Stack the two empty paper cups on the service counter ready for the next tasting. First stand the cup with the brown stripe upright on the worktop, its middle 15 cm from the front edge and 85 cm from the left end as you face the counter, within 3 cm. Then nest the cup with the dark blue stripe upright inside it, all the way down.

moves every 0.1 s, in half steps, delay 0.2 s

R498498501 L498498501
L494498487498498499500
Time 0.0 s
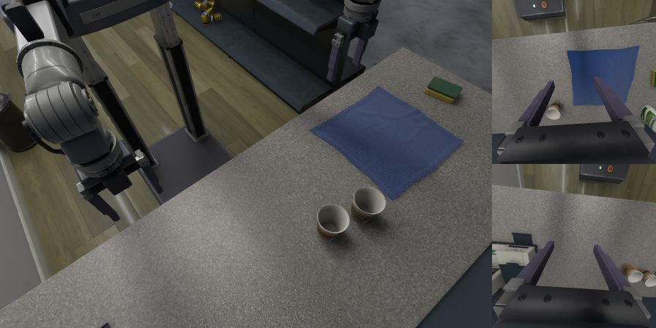C555 R444624315500600500579500561080e432561337 L557624402500600500579500561080e537561419

L487498464497498497500
L477498438494496493500
L468496416489492493500
L465496404484488490500
L463494398484488488500
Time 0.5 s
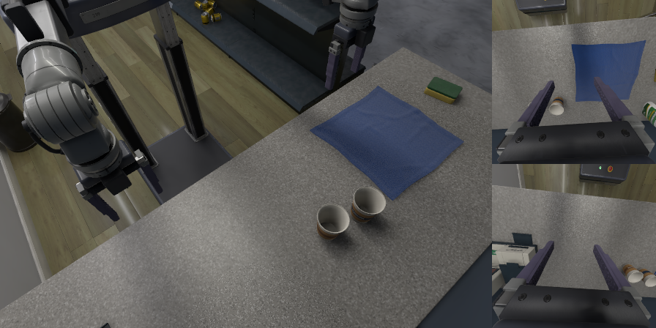C555 R444624315500600500579500561080e432561337 L554624393503600497578499563080e534561414

R501498502 L464492400483488486500
L463488398483488484500
L464486400483486484500
L463484398483486484500
L464484400485488484500
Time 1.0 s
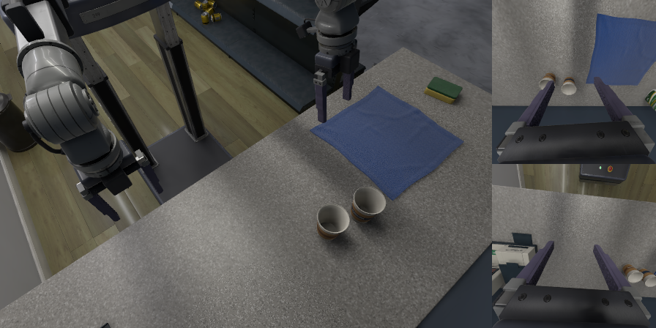C555 R444624315500600500579500561080e432561337 L545622366516597484570500571080e521561398

L464482400485488484500
L466482406488490487500
L471484417490492488500
L475488432491494492500
L481490449494496493500
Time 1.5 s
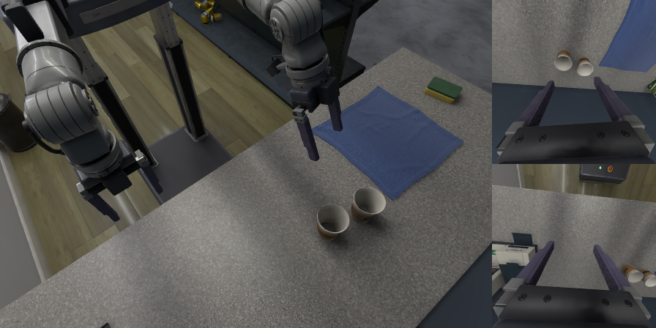C555 R444624315500600500579500561080e432561337 L536618341531592476562500578080e506561380

L489494472497498497500
hold
hold
hold
hold
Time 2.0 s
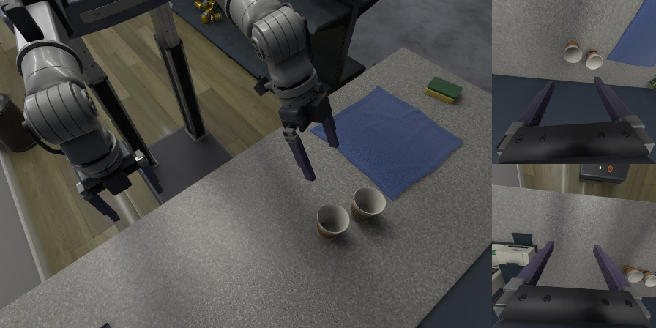C555 R444624315500600500579500561080e432561337 L533617331536590474560500580080e500561371

hold
L499498502
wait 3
R501502502 L501500502
R501510502e500512500 L501510502e500512500
R498522501e500524500 L501522502e500524500
R498534501e500536500 L501534502e500536500
R500546500e500542500 L499546502e501542498
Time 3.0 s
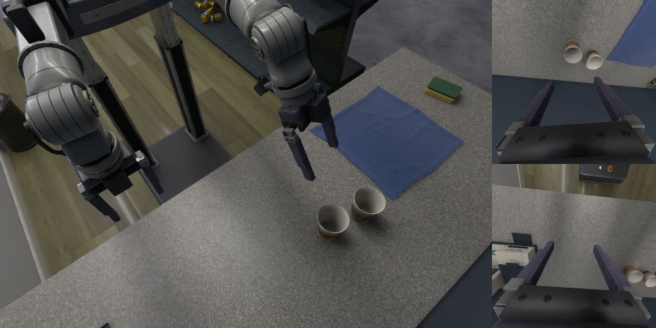C555 R444625315500600500579500561080e432562337 L533618331536590473560500580080e500562371

R501556502e500546500 L499556502e505546494
R501558502e500546500 L501558502e507546494
R501556502e500546500 L501554502e503546497
R501558502e500546500 L498554501e501546498
R499556502e500546500 L498552501e499546498
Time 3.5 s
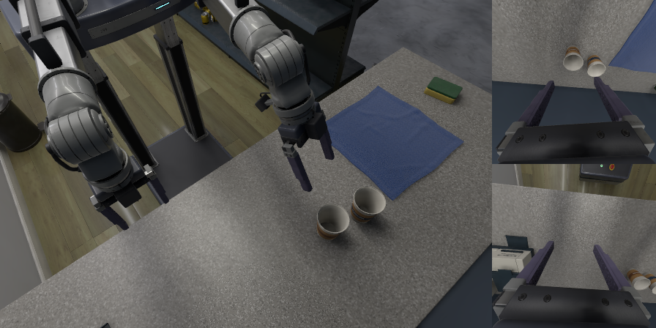C555 R444636315500600500579500561080e432573337 L533630332534590474560500580080e501573371

R499558502e500546500 L501554502e501546498
R498556501e500546500 L501552502e500546500
R500558500e500546500 L501554502e500546500
R501556502e500546500 L498552501e499546498
R501556502e500546500 L499552502e500546500
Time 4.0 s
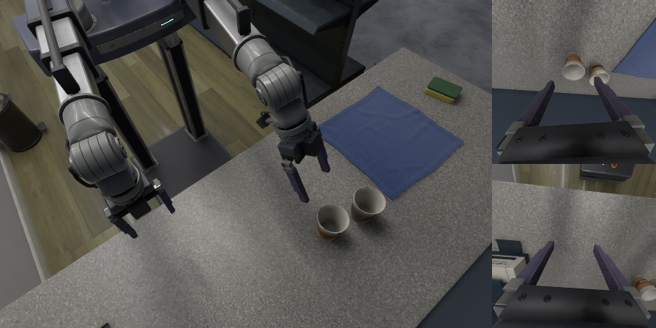C555 R444648315500600500579500561080e432585337 L533642332534590474560500580080e501585370

R501558502e500546500 L499554502e500546500
R501556502e500546500 L501552502e502546499
R499552502e500546500 L500548500e500546500
R498544501e500546500 L500540500e495546504
R500530500e500532500 L499526502e495532504
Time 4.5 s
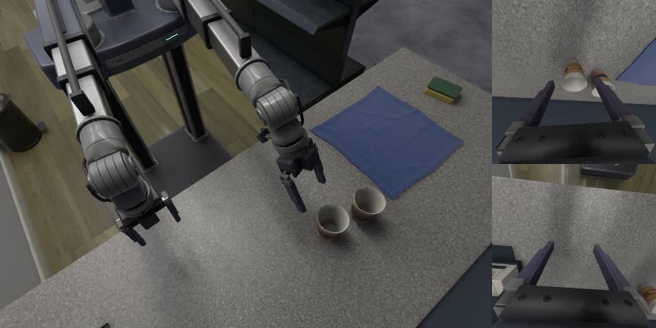C555 R444659315500600500579500561080e432598337 L533653332534590474560500580080e501598371

Re500514500 L501510502e497514503
R501498502
hold
hold
hold
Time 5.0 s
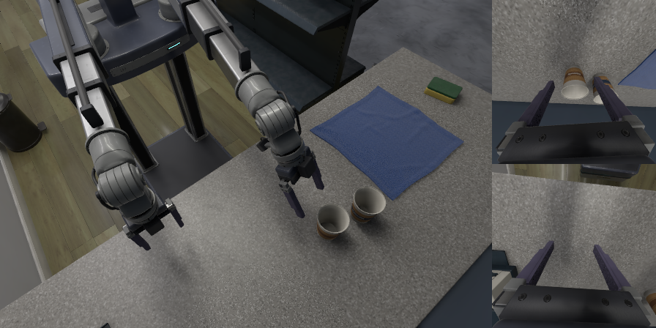C555 R444667315500600500579500561080e432605337 L533661331536590474560500580080e500605371

L505506496504500507500
L512514490511500516500
L516522485517500522500
L518522484520500525500
L522518483521500527500
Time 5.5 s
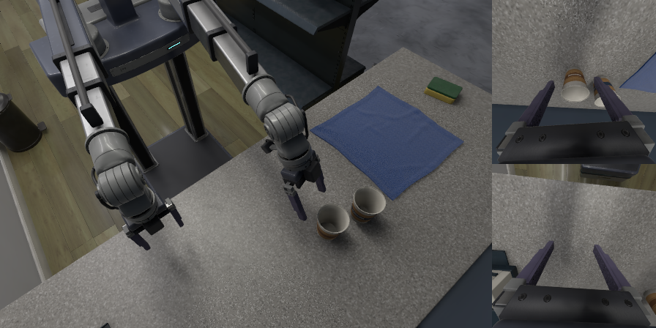C555 R444667315500600500579500561080e432604337 L534662330531592477560500580080e504604368

L524512482520500525500
L531508478516500520500
L536504473511500516500
L531500478507500510500
L519498488
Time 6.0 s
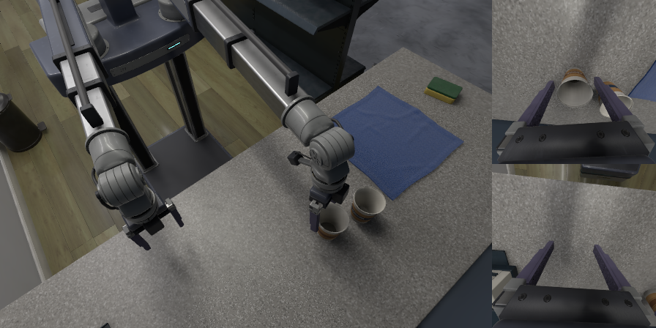C555 R444667315500600500579500561080e432604337 L541667325508599494560500580080e522604352

R499498502 L507498496501500502500
hold
L501498502500500500492
hold
hold
hold
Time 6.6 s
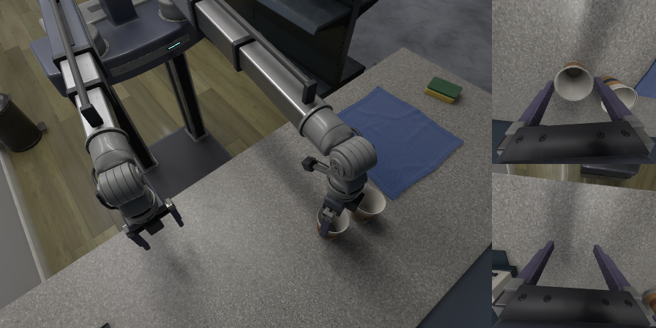C555 R444667315500600500579500561080e432604337 L545667322504600496560500580080e530604346

hold
L498498501500500500496
hold
L500498500500500500490
hold
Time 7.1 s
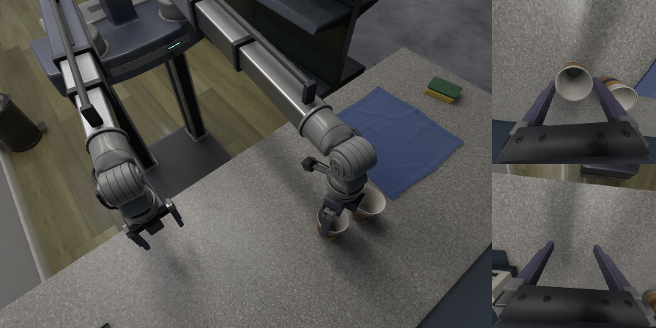C555 R444667315500600500579500561080e432604337 L545667322504600497560500580072e530604346

L501498502500500500503
hold
hold
hold
R499492502e500494500 L499490502e500494500
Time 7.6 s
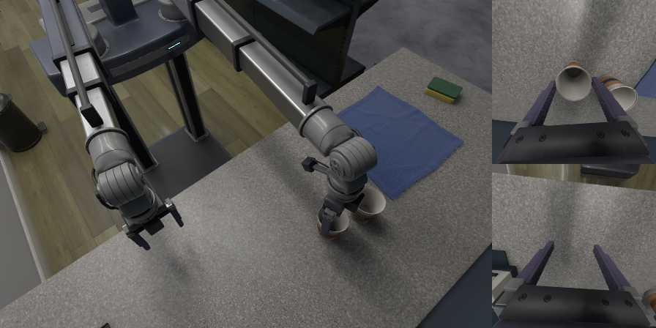C555 R444667315500600500579500561080e432604337 L545667322504600497560500580072e530604346

R499480502e500482500 L498480501e500482500
R501470502e500472500 L500468500e500472500
R500470500e500472500 L501470502500500500497e500472500
L501482502500500500508
R499494502 L499494502
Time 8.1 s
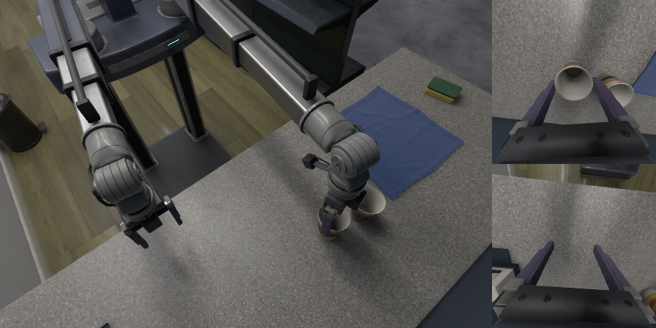C555 R444664315500600500579500561080e432601337 L545664322504600497560500580073e530601346

hold
hold
L501498502500500500490
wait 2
L479498515
L457498530
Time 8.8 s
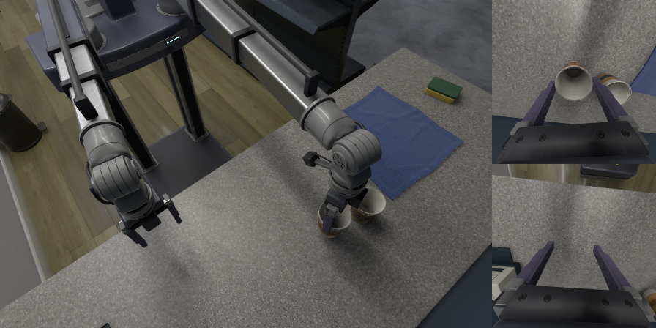C555 R444662315500600500579500561080e432599337 L545662322504600497560500580072e530599346

L435496547500500500503
L425496556
L416498561
L412498562
L413498564
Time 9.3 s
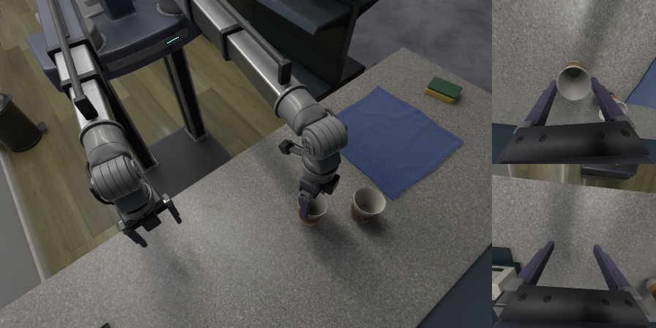C555 R444662315500600500579500561080e432599337 L531662331504600497560500580066e519599354

L414498561
L423498556
L431498550
L447498539
L462498526
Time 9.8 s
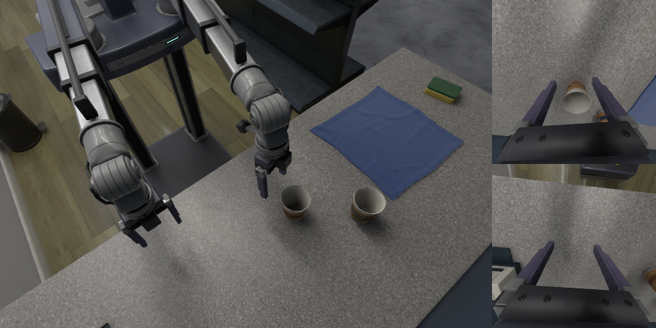C555 R444662315500600500579500561080e432599337 L509662346505600497560500580072e498599370

L479498515
hold
hold
hold
hold
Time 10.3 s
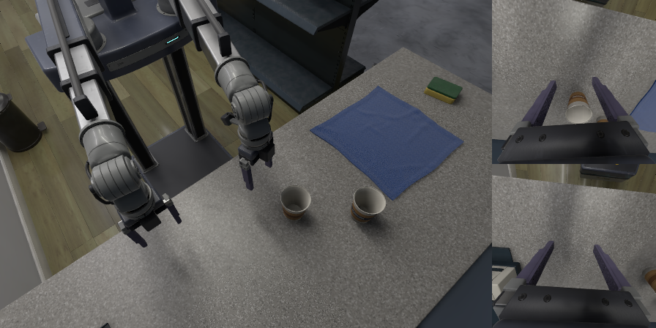C555 R444662315500600500579500561080e432599337 L502662351504600497560500580072e490599376

hold
R500508500e500510500 L500508500e501510502
R500520500e500522500 L500520500e501522502
R500528500e500530500 L501528502e499530502
R501522502e500524500 L501522502e499524502
hold
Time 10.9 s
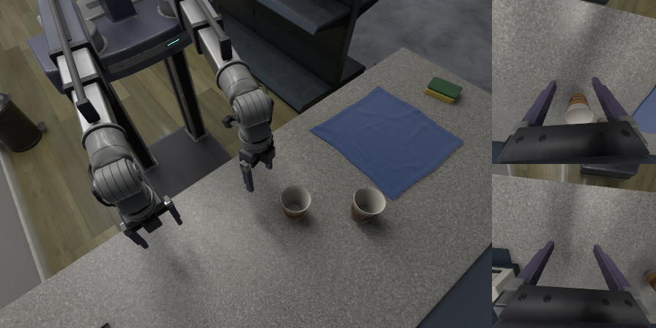C555 R444665315500600500579500561080e432601337 L502665351504600497560500580072e490601376

hold
hold
hold
L514498492500500500508
L530498481
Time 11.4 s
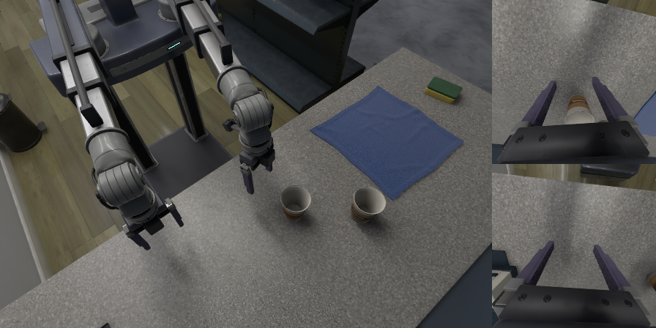C555 R444667315500600500579500561080e432604337 L502667351504600497560500580072e490604376

L545498470
L554498463
L558498457
L558498457
L550498464
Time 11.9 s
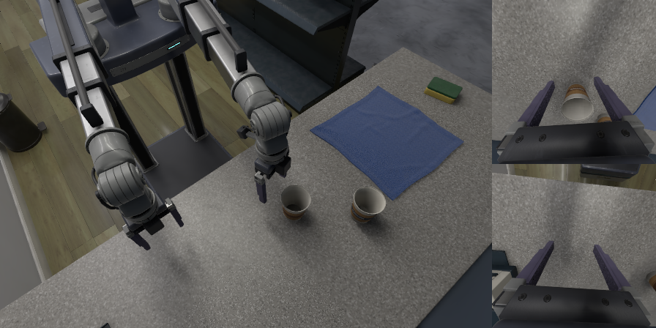C555 R444667315500600500579500561080e432604337 L511667345504600497560500580080e498604370

L541498471
L530498481
L519498486
L508498493
L502498499
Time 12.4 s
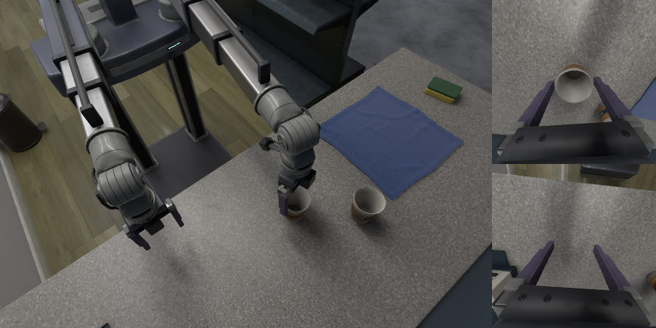C555 R444667315500600500579500561080e432604337 L523667336504600497560500580080e509604361

L499498502498500499492
L499498502
L499498502500500500500
hold
hold
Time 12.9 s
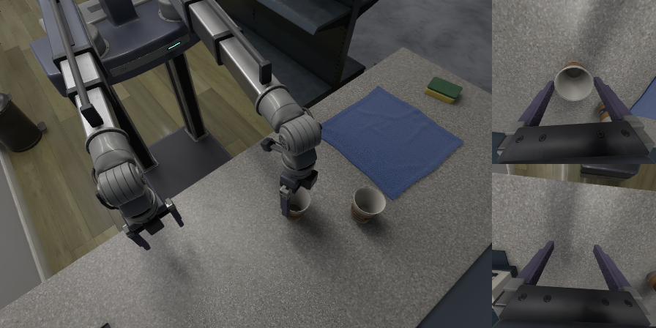C555 R444667315500600500579500561080e432604337 L524667335505600496560500580079e510604360

L500498500500500500497
hold
hold
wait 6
R501492502e500494500 L501492502e500494500
R501480502e500482500 L501480502e500482500
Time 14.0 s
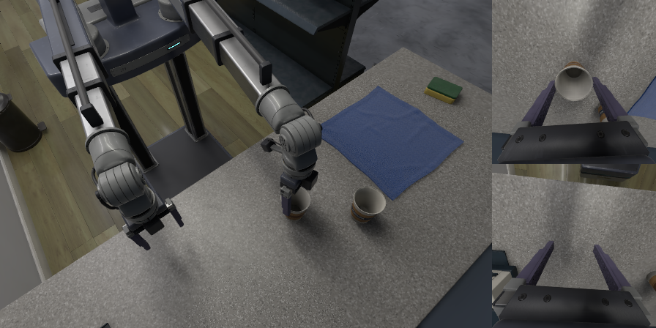C555 R444667315500600500579500561080e432604337 L524667335504600497560500580072e510604360

R501470502e500472500 L501470502e500472500
R498470501e500472500 L499470502e500472500
R498482501 L498482501
hold
hold
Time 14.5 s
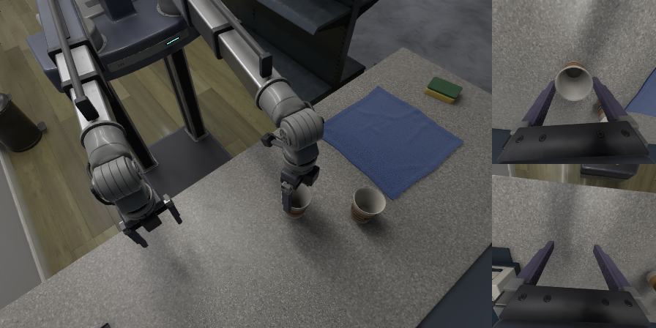C555 R444662315500600500579500561080e432600337 L524662335504600497560500580072e510600360

L501498502
hold
L497498505
L483498513
L464498527
L444498544
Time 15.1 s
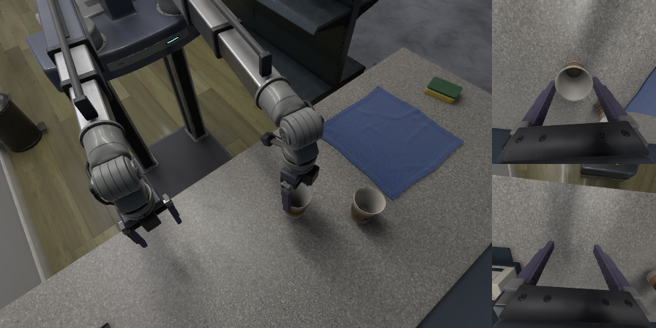C555 R444662315500600500579500561080e432599337 L524662336504600497560500580072e510599360

L432498552
L432498552
R501498502 L439498547
L453498537
L466498525
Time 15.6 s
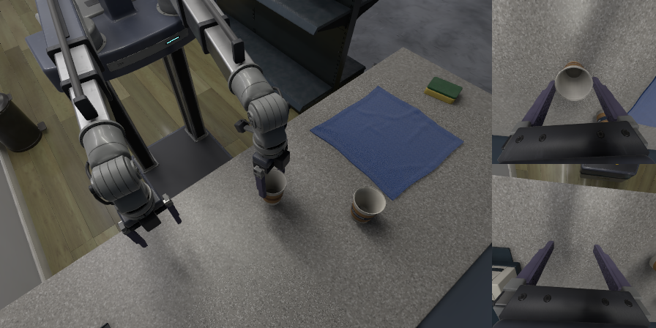C555 R444662315500600500579500561080e432599337 L509662347505600497560500580072e497599371

L483498513
hold
hold
hold
hold
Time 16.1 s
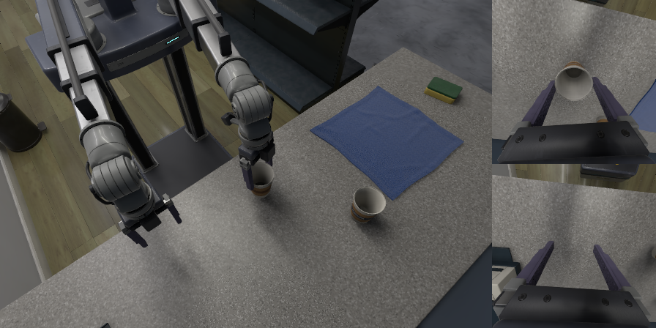C555 R444662315500600500579500561080e432599337 L503662351505600497560500580072e490599376

hold
R501508502e500510500 L501508502e500510500
R501520502e500524500 L501520502e500524500
R501528502e500530500 L500528500e500530500
R500522500e500524500 L500522500e500524500
hold
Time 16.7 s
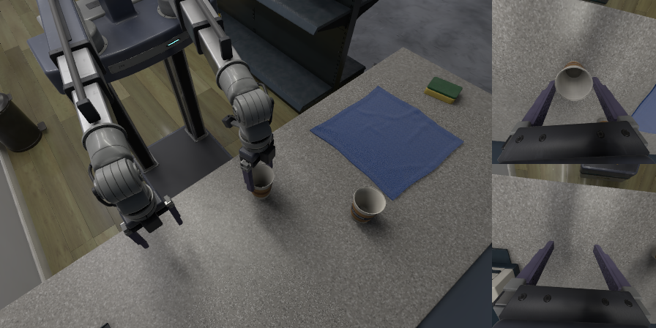C555 R444665315500600500579500561080e432602337 L503665351504600497560500580072e490602376

L499500502
hold
R499498502
hold
L501498502500500500508
hold
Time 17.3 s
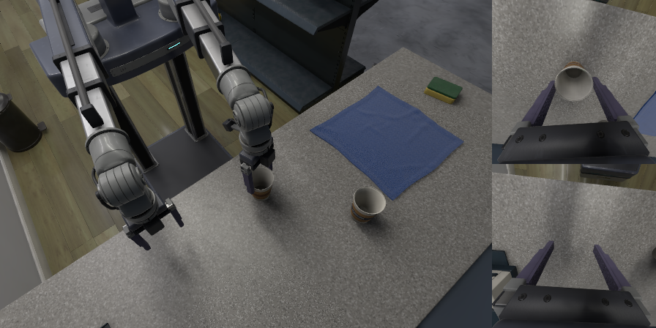C555 R444667315500600500579500561080e432605337 L503667351504600497560500580072e490605376

hold
hold
L503498497
L514498490
L529498479499500498500
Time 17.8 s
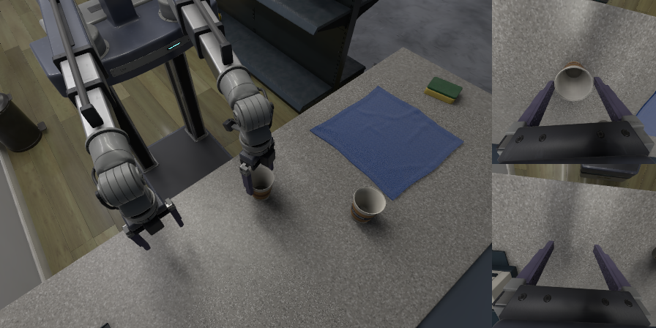C555 R444668315500600500579500561080e432605337 L503667351504600497560500580080e490605376

L550498466496500495500
L567496459491500490500
L583492463484500482500
L589486475480502475500
L593480489477502471500
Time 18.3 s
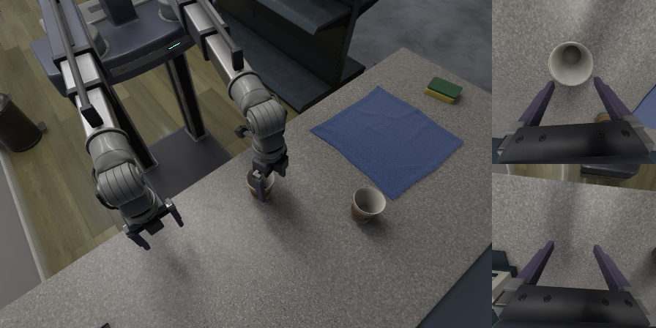C555 R444668315500600500579500561080e432605337 L510667345507600495560500580080e497605371

L593474497477500471500
L599472504479500473500
L600474507483500478500
L597484509
L581492505
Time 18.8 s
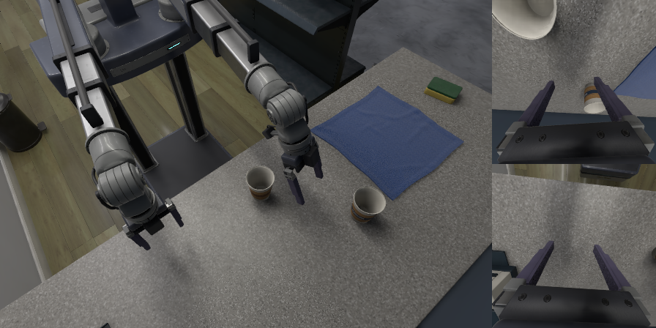C555 R444668315500600500579500561080e432605337 L537663341530592477561500580080e506605378

L561496501499500498500
L540496501
hold
L504498501
hold
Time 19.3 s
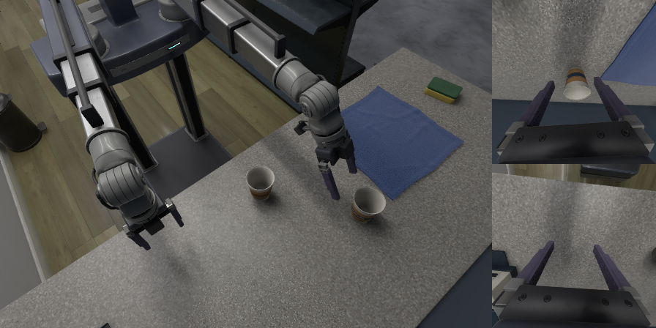C555 R444668315500600500579500561080e432605337 L556661342535590473561500579080e520605381

hold
L505506496506500507500
L512514490513500515500
L517520487517500522500
L519522486520500525500
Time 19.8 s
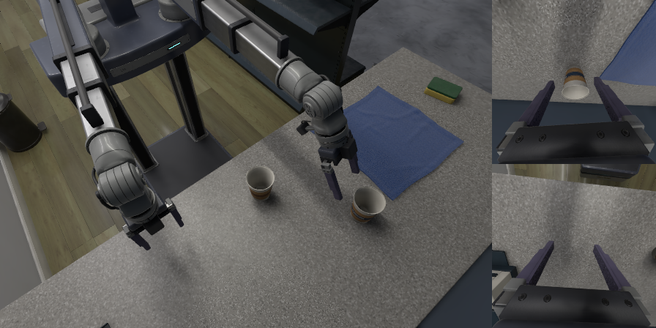C555 R444667315500600500579500561080e432605337 L557662342534590474561500579080e522605379

L522518483521500527500
L524512482520500525500
L530508476516500520500
L536502473513500515500
L530500476507500510500
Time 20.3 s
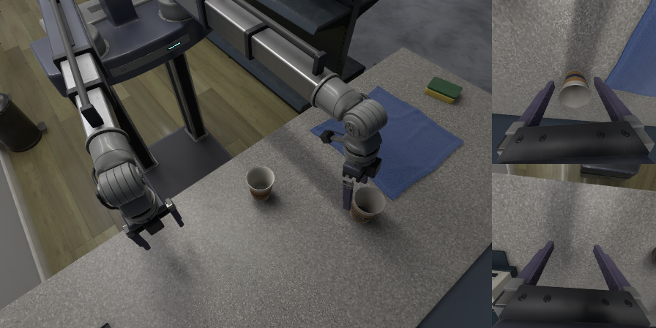C555 R444668315500600500579500561080e432605337 L562666338515598488561500580080e539605365

L519498486504500507500
L507498496
hold
hold
L501498502500500500492
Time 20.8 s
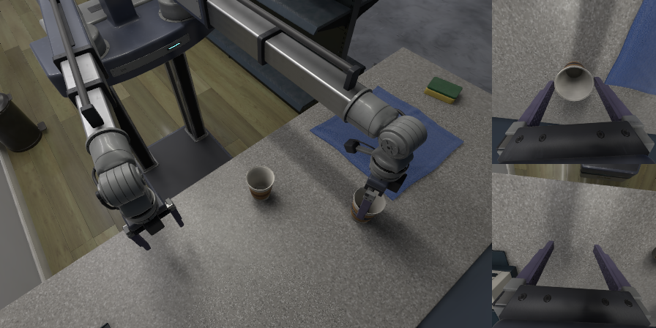C555 R444668315500600500579500561080e432605337 L569668333504600497561500579080e551605355

hold
hold
hold
L498496501499500498495
hold
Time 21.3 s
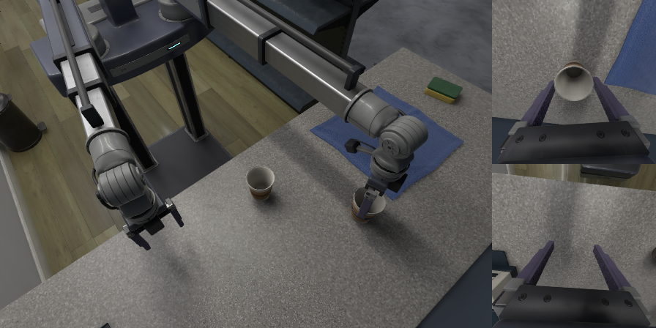C555 R444668315500600500579500561080e432605337 L569668333504600497561500579074e551605355

L498498501500500500490
hold
L501498502500500500503
hold
hold
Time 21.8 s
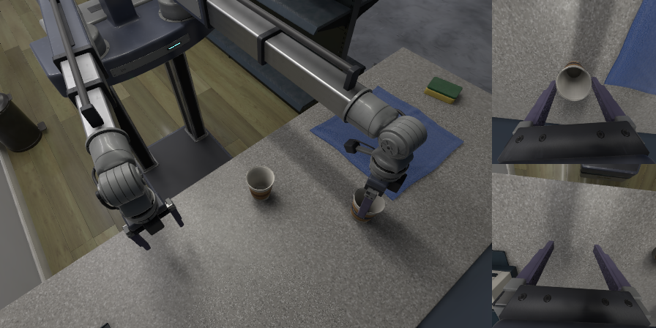C555 R444668315500600500579500561080e432605337 L569667333504600497561500579067e551605355

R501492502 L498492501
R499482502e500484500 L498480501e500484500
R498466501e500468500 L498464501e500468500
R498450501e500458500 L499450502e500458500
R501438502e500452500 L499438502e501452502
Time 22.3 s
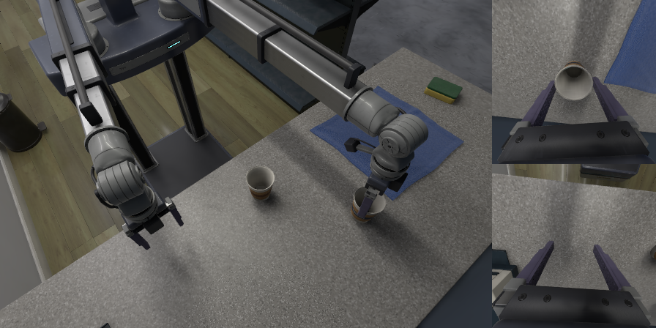C555 R444665315500600500579500561080e432603337 L569665333504600497561500579072e551603355

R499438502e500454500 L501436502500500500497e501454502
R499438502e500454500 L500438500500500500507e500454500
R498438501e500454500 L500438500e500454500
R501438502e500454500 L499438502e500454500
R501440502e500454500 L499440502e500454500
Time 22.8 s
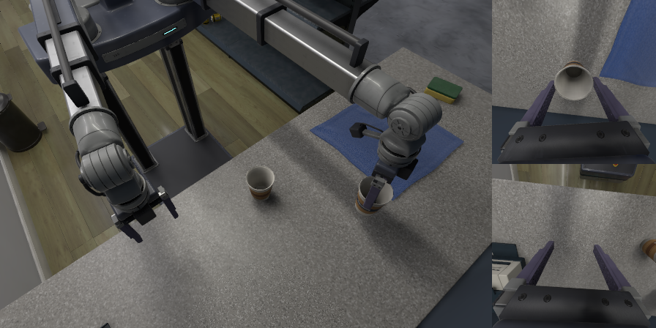C555 R444653315500600500579500561080e432591337 L569653333505600497561500579074e551591355

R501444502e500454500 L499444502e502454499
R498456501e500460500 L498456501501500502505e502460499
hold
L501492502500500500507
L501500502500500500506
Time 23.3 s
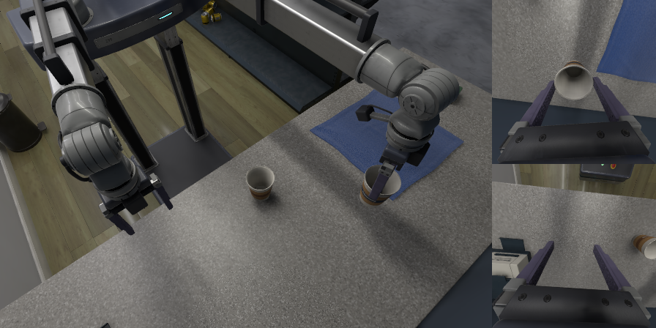C555 R444641315500600500579500561080e432579337 L569641333504600497561500579075e551579355

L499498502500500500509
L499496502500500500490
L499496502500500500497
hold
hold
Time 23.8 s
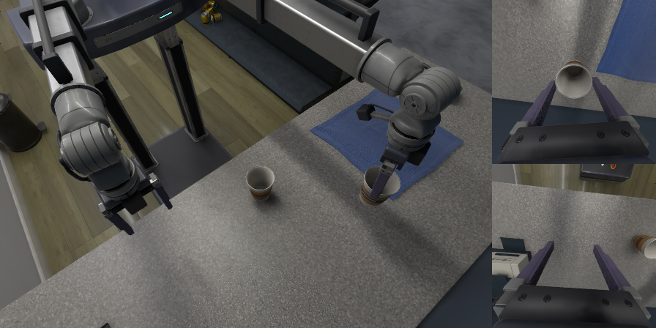C555 R444642315500600500579500561080e432579337 L569642333504600497561500579072e551579355

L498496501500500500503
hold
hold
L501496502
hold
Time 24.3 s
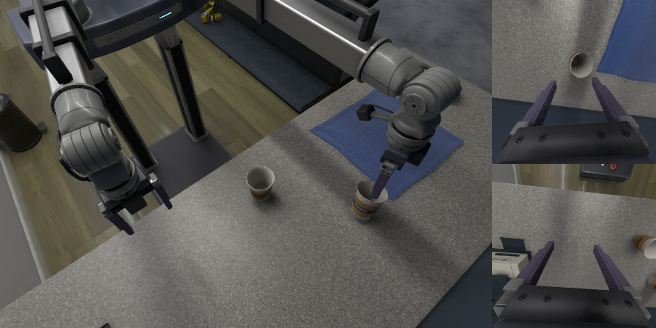C555 R444642315500600500579500561080e432579337 L569642333504600497561500579071e551579355

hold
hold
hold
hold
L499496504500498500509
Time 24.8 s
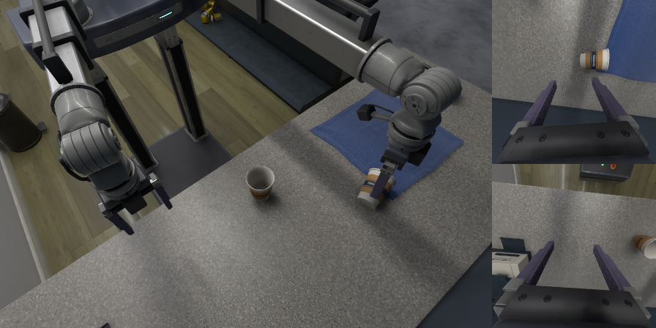C555 R444642315500600500579500561080e432579337 L569642333504600497561500579071e551579355

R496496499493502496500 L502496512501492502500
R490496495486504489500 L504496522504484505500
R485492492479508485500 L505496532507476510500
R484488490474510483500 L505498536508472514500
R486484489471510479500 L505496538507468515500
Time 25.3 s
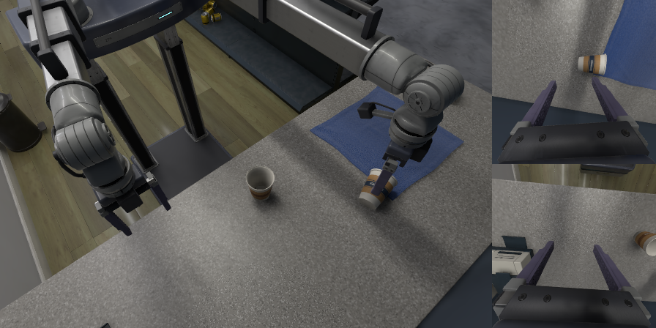C555 R443641314505600494581500559080e429579339 L569641336502600499554500584074e552579356

R486478489469510480500 L505494538507466515500
R486472489467510481500 L502494535507466517500
R486468489467510481500 L503492530505466517500
R486464489468510483500 L504492526503466518500
R486458489468510483500 L501490525503466518500
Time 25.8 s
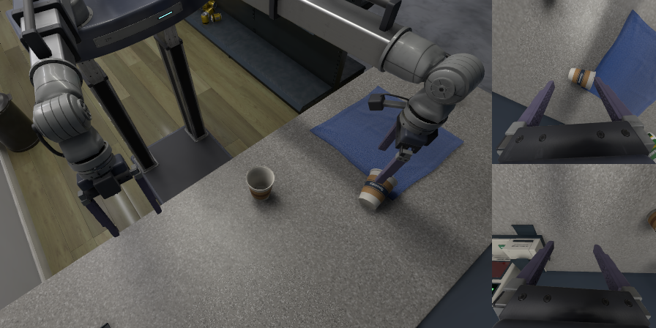C555 R440637311520592467586500552080e417579353 L570641345487599504528500596080e561579361

R486454489466510483500 L503490524503466518500
R486450489468510484500 L502488520501466516500
R486450489469510486500 L503486518499466517500
R486452489473508487500 L503486516499466517500
R487462491478506490500 L504486513499466517500
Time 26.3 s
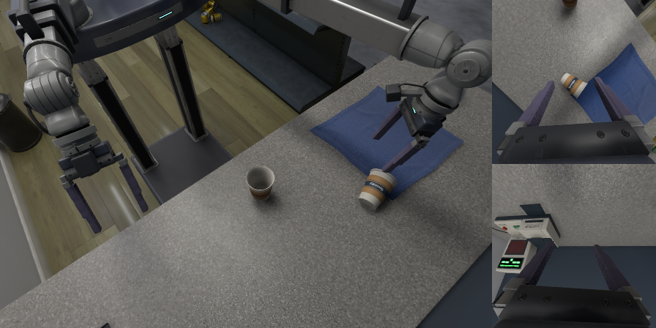C555 R436626307529575441590500544080e409579366 L571639350471596499497500600080e570579368

R488472493486504494500 L505484511497466518500
R493484498491502497500 L509482508495466518500
L511482507494466516500
L512480505493466517500
R500498500500500500500 L514478504492466515500
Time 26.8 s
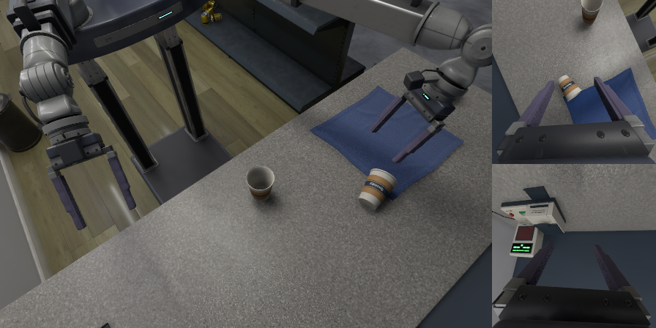C555 R434619306531564430592500540080e405579372 L573635353459590485466500594080e579579378

L518478503492466515500
L520478502490466516500
L522476504489466514500
L524476503489466514500
L524476503489470512500
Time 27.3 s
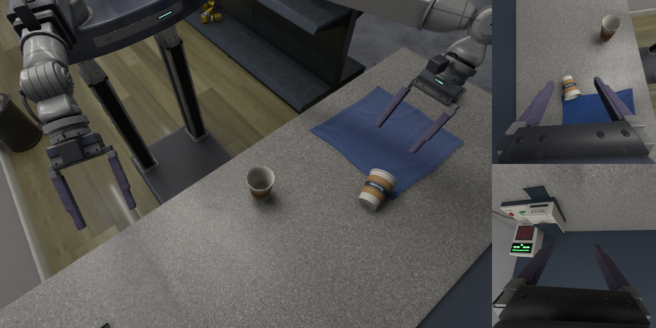C555 R434619305531564430592500540080e405578372 L577630354455582465439500579080e585578390

L523478501488474510500
L520482502492478507500
L513488502493484504500
L507492502
hold
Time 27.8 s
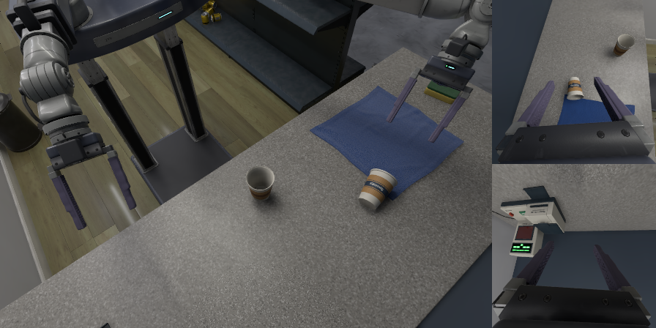C555 R434619306531564430592500540080e405578372 L583626355458575449423500564080e588578401

hold
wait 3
R498498501 L498498499
hold
hold
hold
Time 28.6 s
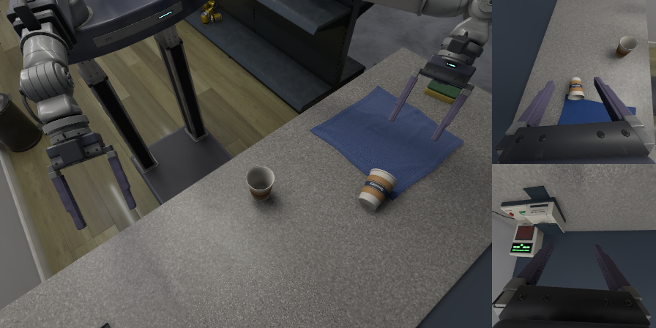C555 R434619306531564430592500540080e405578372 L584625354460574446421501561080e588578402

R498502501 L499500502
R498510501e501512502 L498510501e502512499
R499522502e501524502 L500522500e502524499
R499536502e501536502 L500536500e501536498
R498546501e502544499 L501546502e499544498
R500556500e503546495 L498554501e497546497
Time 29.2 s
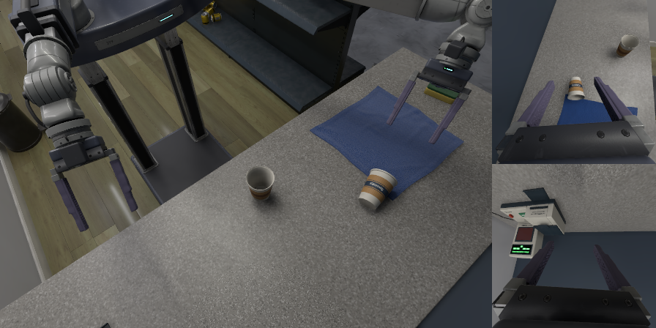C555 R434621306531564430592500540080e405581373 L584627354460574446421501561080e588581402

R500558500e504546493 L498556501e496546495
R498552501e501546498 L498552501499500502500e497546497
R498552501e500546500 L498552501e499546498
R499550502e500546500 L500550500e500546500
R498552501e502546499 L498552501e498546499
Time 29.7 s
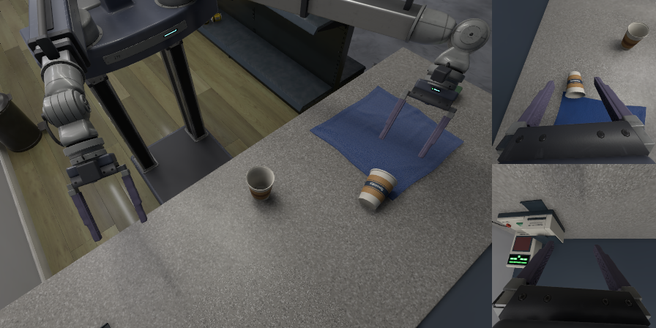C555 R434636306530565431592500540080e405593372 L584642354460575448421500561080e588593401

R498548501e500546500 L499550502e498546501
R500548500e502546499 L498550501e498546501
R501552502e502546499 L500552500e499546498
R498552501e501546498 L500552500e498546499
R498550501e500546500 L500550500e498546501
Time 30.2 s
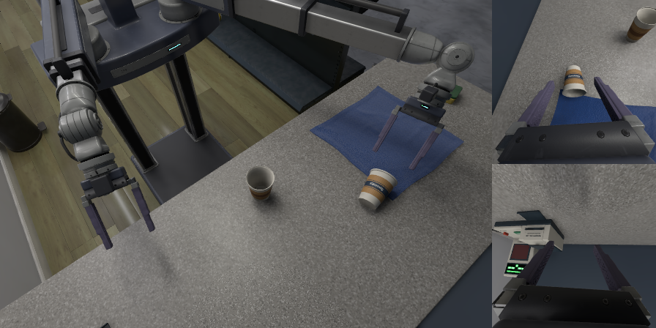C555 R434648306530565431592500540080e405606372 L584654354460575448421500561080e588606401

R498546501e501546502 L499548502e499546502
R501540502e499546504 L499540502e502546506
R498528501e499536504 L498528501e502536506
R498512501e501518502 L500512500e501518502
hold
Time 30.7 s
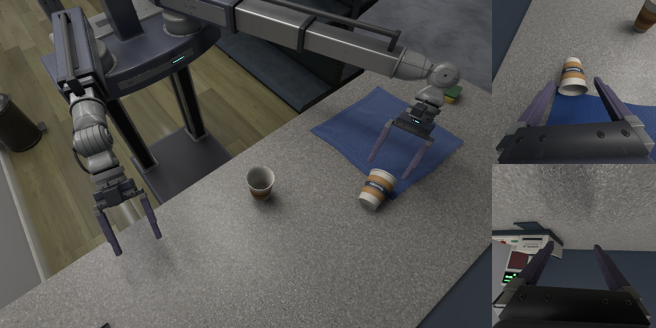C555 R434659306531565430592500540080e405618372 L584665355460575447421500561080e588618402

hold
hold
hold
L503498497500502500500
L505498496500504500500
L505498496
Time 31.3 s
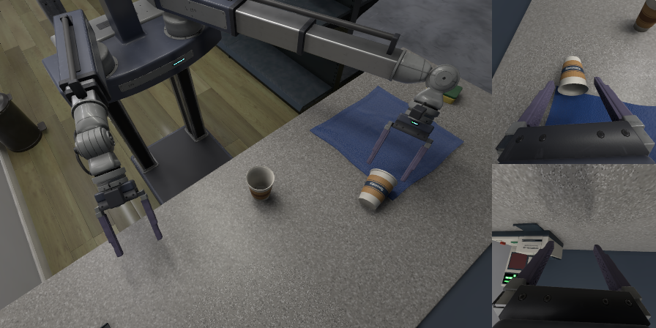C555 R434661306531564430592500540080e404620373 L584667354459574447421500561080e589620402

hold
hold
hold
R500504500 L498502501
R500516500e502518499 L498516501e501518498
R500534500e502534499 L500534500e501534498
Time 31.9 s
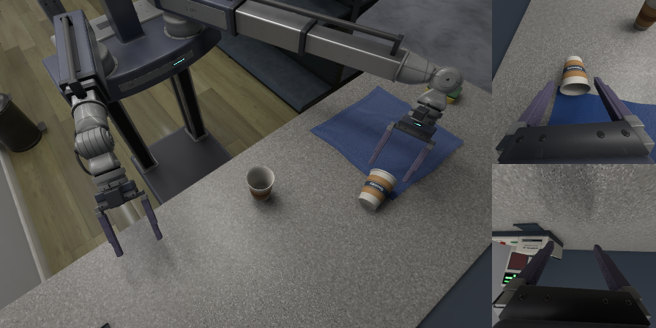C555 R434661306531564430592500540080e404620373 L585667354458574447422500562080e590620401

R499546502e500544500 L500546500e501544498
R499546502e501548502 L500546500e502548499
R498534501e501538502 L498534501e502538499
R500518500e502520499 L498518501e502520499
L499502502
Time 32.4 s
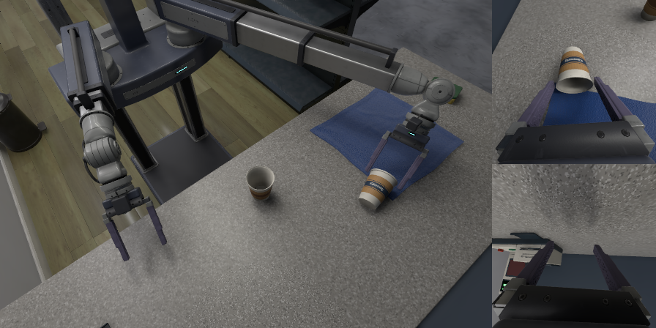C555 R434671306531564430592500540080e404629373 L585677354458574447422500562080e590629401

hold
R498496501
hold
L500498500500500500491
hold
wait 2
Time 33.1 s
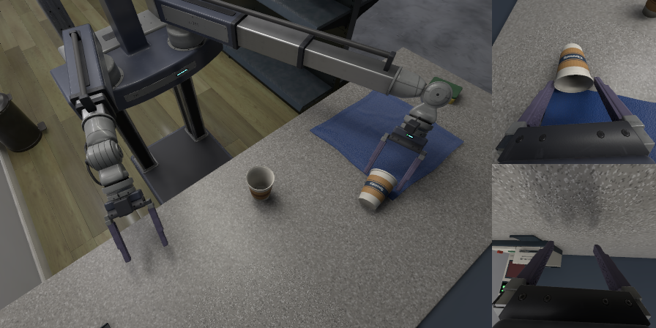C555 R434672306531564430592500540080e405632373 L585678354458574447422500562080e590632401

hold
L498498501500500500495
hold
hold
hold
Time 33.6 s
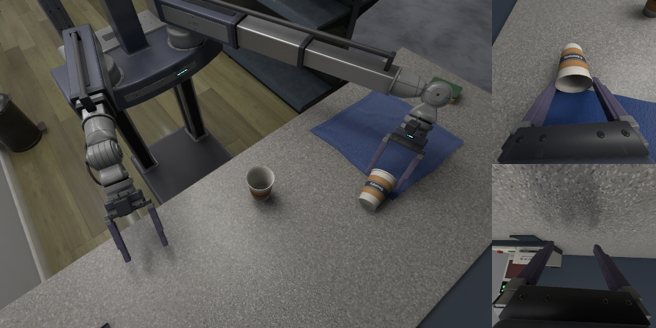C555 R434672306531564430592500540080e404632373 L585678354458574447422500562071e590632401

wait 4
R498496501 L498496501
R498488501e500490500 L498488501e500490500
R500476500e500478500 L500474500e500478500
R500462500e500464500 L500462500e500464500
R499450502e499458502 L501450502e502458501
R499442502e498454507 L499442502e504454505
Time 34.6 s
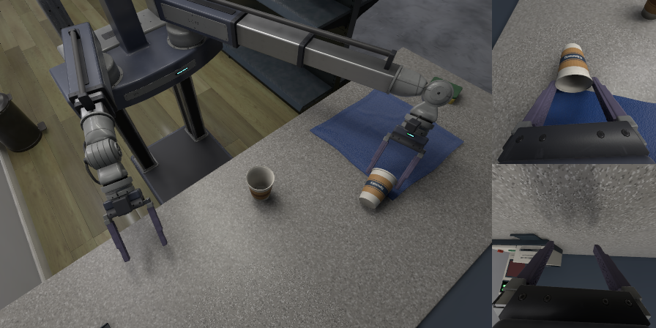C555 R434670306531564430592500540080e404629373 L585676354458574447422500562070e590629401

R498440501e497454505 L498438501e504454505
R500442500e499454502 L498442501e503454503
R500446500e499454502 L500446500e501454502
R498444501e499454502 L500444500e501454502
R498446501e498454501 L498444501e500454500
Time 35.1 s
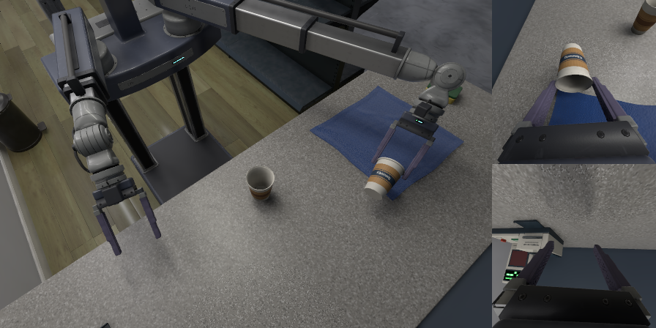C555 R434657306531563429592500540080e404617373 L585663354457573446422500562070e591617401

R498444501e499454502 L498444501e501454502
R500446500e500454500 L498446501e500454500
R501444502e501454502 L500444500e502454501
R499446502e501454502 L498446501e501454502
R498446501e499454502 L499444502e501454502
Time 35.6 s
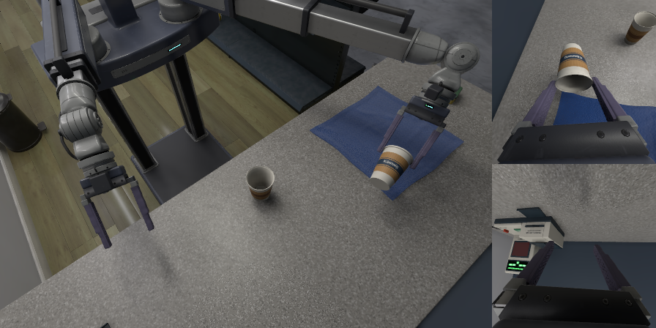C555 R434644306531563429592500540080e404605373 L585651354457573446422500562070e591605401

R498446501e500454500 L498444501e501454502
R498450501e501454498 L500450500e499454498
R498462501e503456495 L500460500e496456495
R500476500e503474495 L498476501e497474497
L498490501
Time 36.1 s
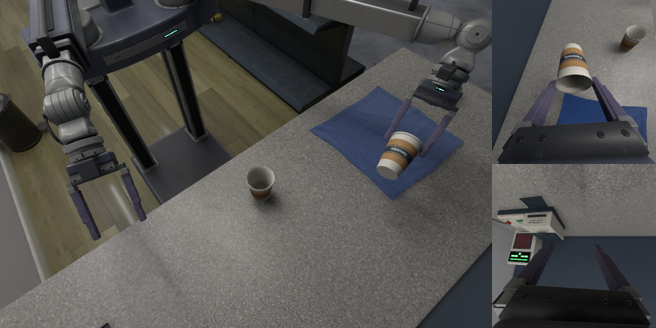C555 R434632306531563429592500540080e404592373 L585638354457573447422500562070e591592401

hold
hold
hold
L486504502503504497500
L473514502508508493500
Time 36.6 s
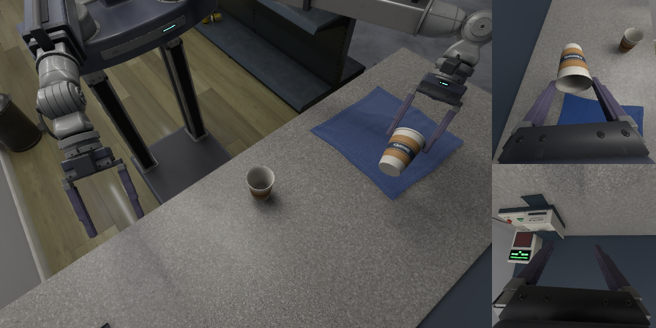C555 R434629306531564430592500540080e405589373 L585636354458574447422500562070e590589401

L458522500513512488500
L452528500518516482500
R498498501 L449532503519518480500
L448532501521520479500
L452530502520520477500
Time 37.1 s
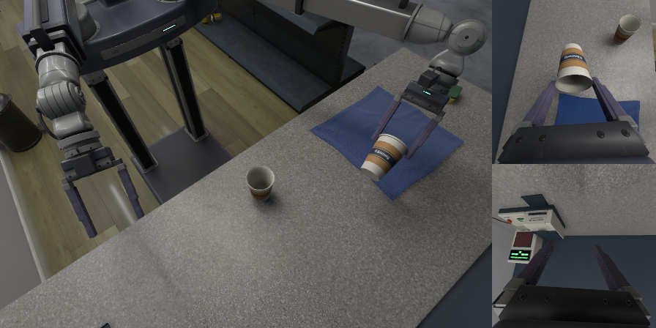C555 R434629306531564430592500540080e405589373 L576641354461583460428500570070e582589395

L454526501520520477500
L457522502518520476500
L459520502517520474500
L461516501517520474500
L461512501515520475500
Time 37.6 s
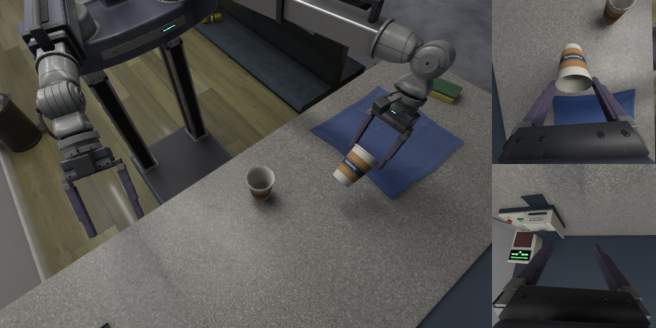C555 R434629306531564430592500540080e405589373 L565649354474595481442500582070e565589384

L461508501513522475500
L463506503513522473500
L465502502513520473500
L463498501512520471500
L463496501510520472500
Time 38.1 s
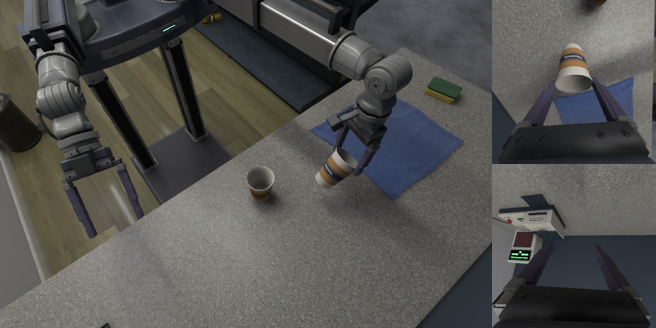C555 R434629306531564430592500540080e405589373 L555652354495600497459500591070e544589376

L463492501508522472500
L463488501507522473500
L462486499507522473500
L462482499506522471500
L462480499504522472500
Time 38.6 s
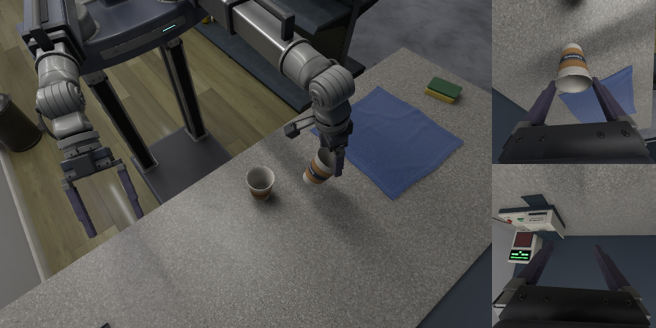C555 R434629306531564430592500540080e405589373 L545650353520598505477500597070e521589372

L460478499502522472500
L458476500500524473500
L456474499500524473500
L453472497500524473500
L449472497499526475500
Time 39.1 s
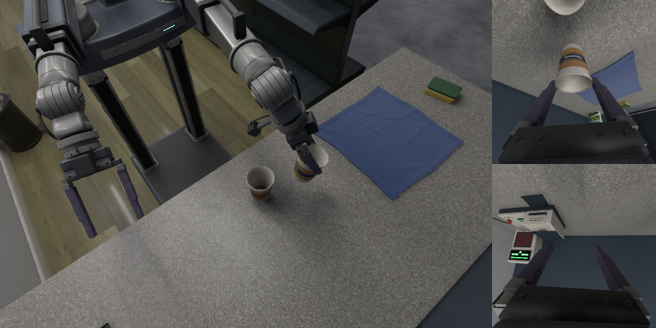C555 R434629306531564430592500540080e405589373 L535645353545590501498501600070e499589375

L443476496498530480500
L432484497497532489500
L424494496499534496500
L424498496500532500500
L430500496500526500500
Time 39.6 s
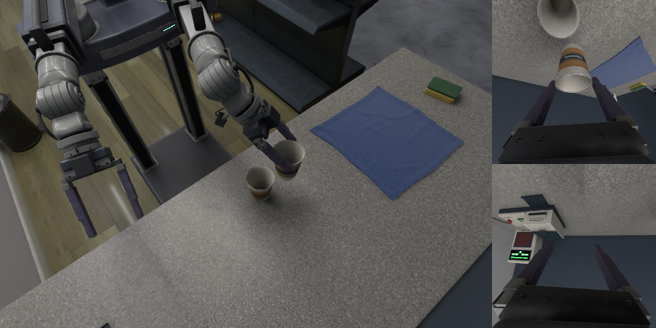C555 R434629306531564430592500540080e405589373 L519640351557581486524500597070e478589383

L445500498500518500500
L462500499500512500500
L481500499
hold
hold
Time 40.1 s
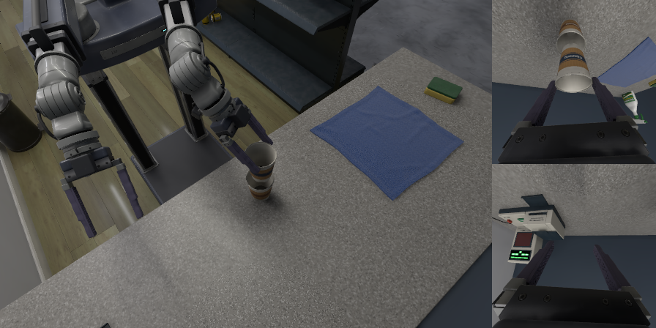C555 R434629306531564430592500540080e405589373 L504640350554581476541500591070e466589389

L501500502
R501506502e500510500 L501508502e501510502
R501522502e500526500 L501524502e501526502
R500540500e499540498 L500540500e502540501
R500552500e501546496 L500552500e504546499
R500558500e502546493 L500558500e508546498
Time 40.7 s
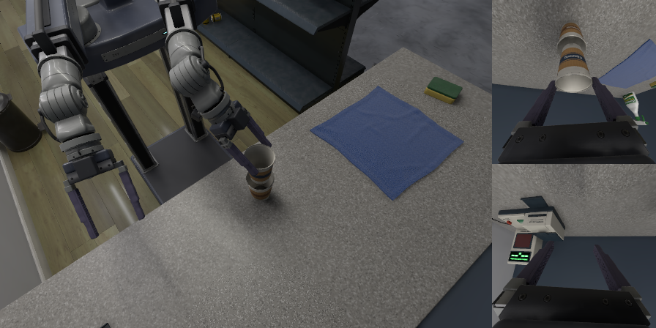C555 R434631306531564430592500540080e405591373 L504642350553581476541500591070e465591390

R501556502e503546495 L501558502e506546498
R501550502e502546499 L501552502e502546501
R501546502e501546502 L501548502497500497500e501546502
R500538500e499546504 L500540500e495546506
R500522500e499530504 L500524500e495530504
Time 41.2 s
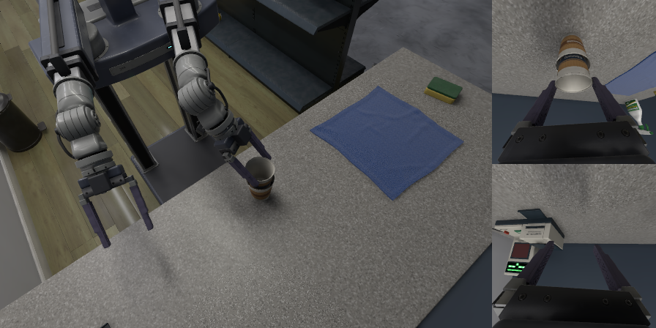C555 R434646306530565431592500540080e405604372 L504656350552582477541500591070e466604389

R501506502
hold
hold
hold
L501498502500500500510
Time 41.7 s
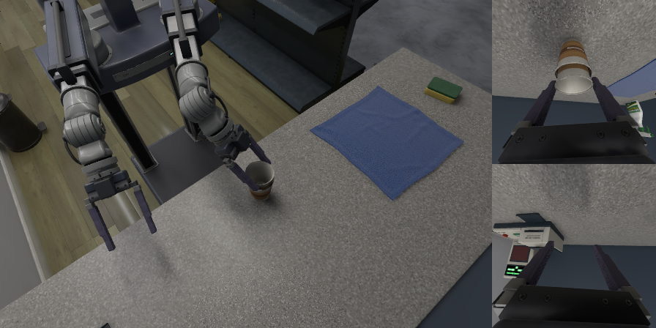C555 R434650306531564430592500540080e404610373 L504661350553581476541500591070e465610390

hold
hold
hold
hold
L495498504
L484498509
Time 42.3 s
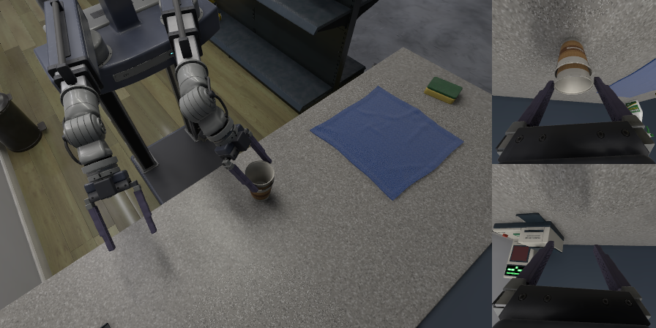C555 R434650306531564430592500540080e405610373 L504661350553581476541500591080e465610390

L467498516
L453498525
L441498532500508500500
L436500538500518500500
L439500541500524500500
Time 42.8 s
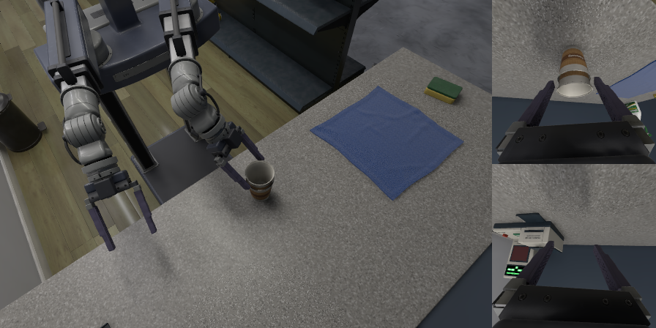C555 R434650306531564430592500540080e405610373 L499661352553581476541500591080e460610393

L447500539500524500500
L459500531500520500500
L468500524500514500500
L480500516500508500500
hold
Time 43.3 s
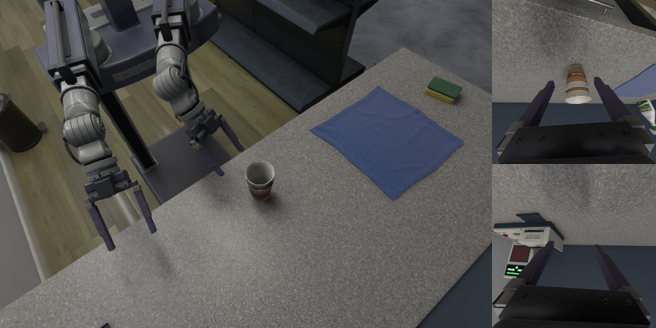C555 R434650306531564430592500540080e405610373 L484661361549581467556500583080e450610408

hold
hold
hold
hold
hold
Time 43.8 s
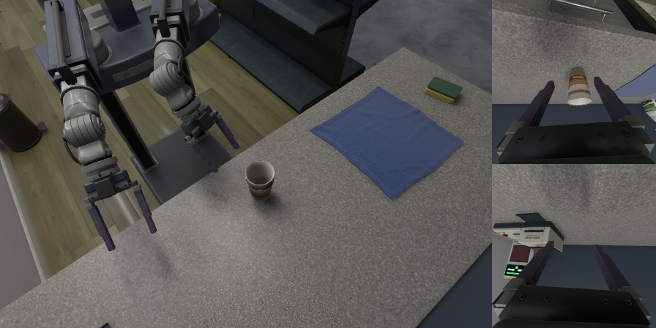C555 R434650306531564430592500540080e405610373 L481661364547581465560500580080e449610411

hold
hold
hold
hold
hold
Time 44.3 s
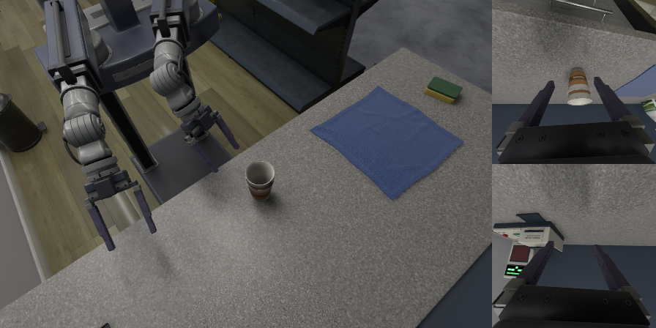C555 R434650306531564430592500540080e405610373 L481661364547581465560500580080e449610411

hold
hold
hold
hold
hold
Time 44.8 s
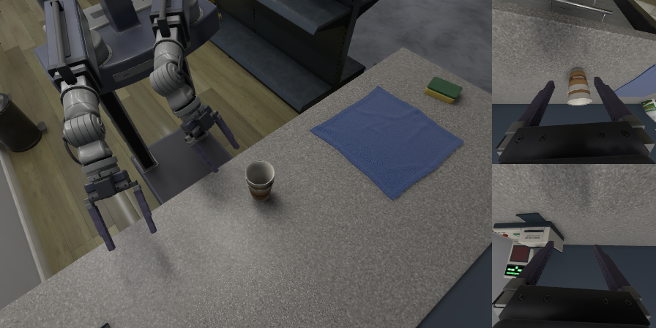C555 R434650306531564430592500540080e405610373 L481661364547581465560500580080e449610411

done
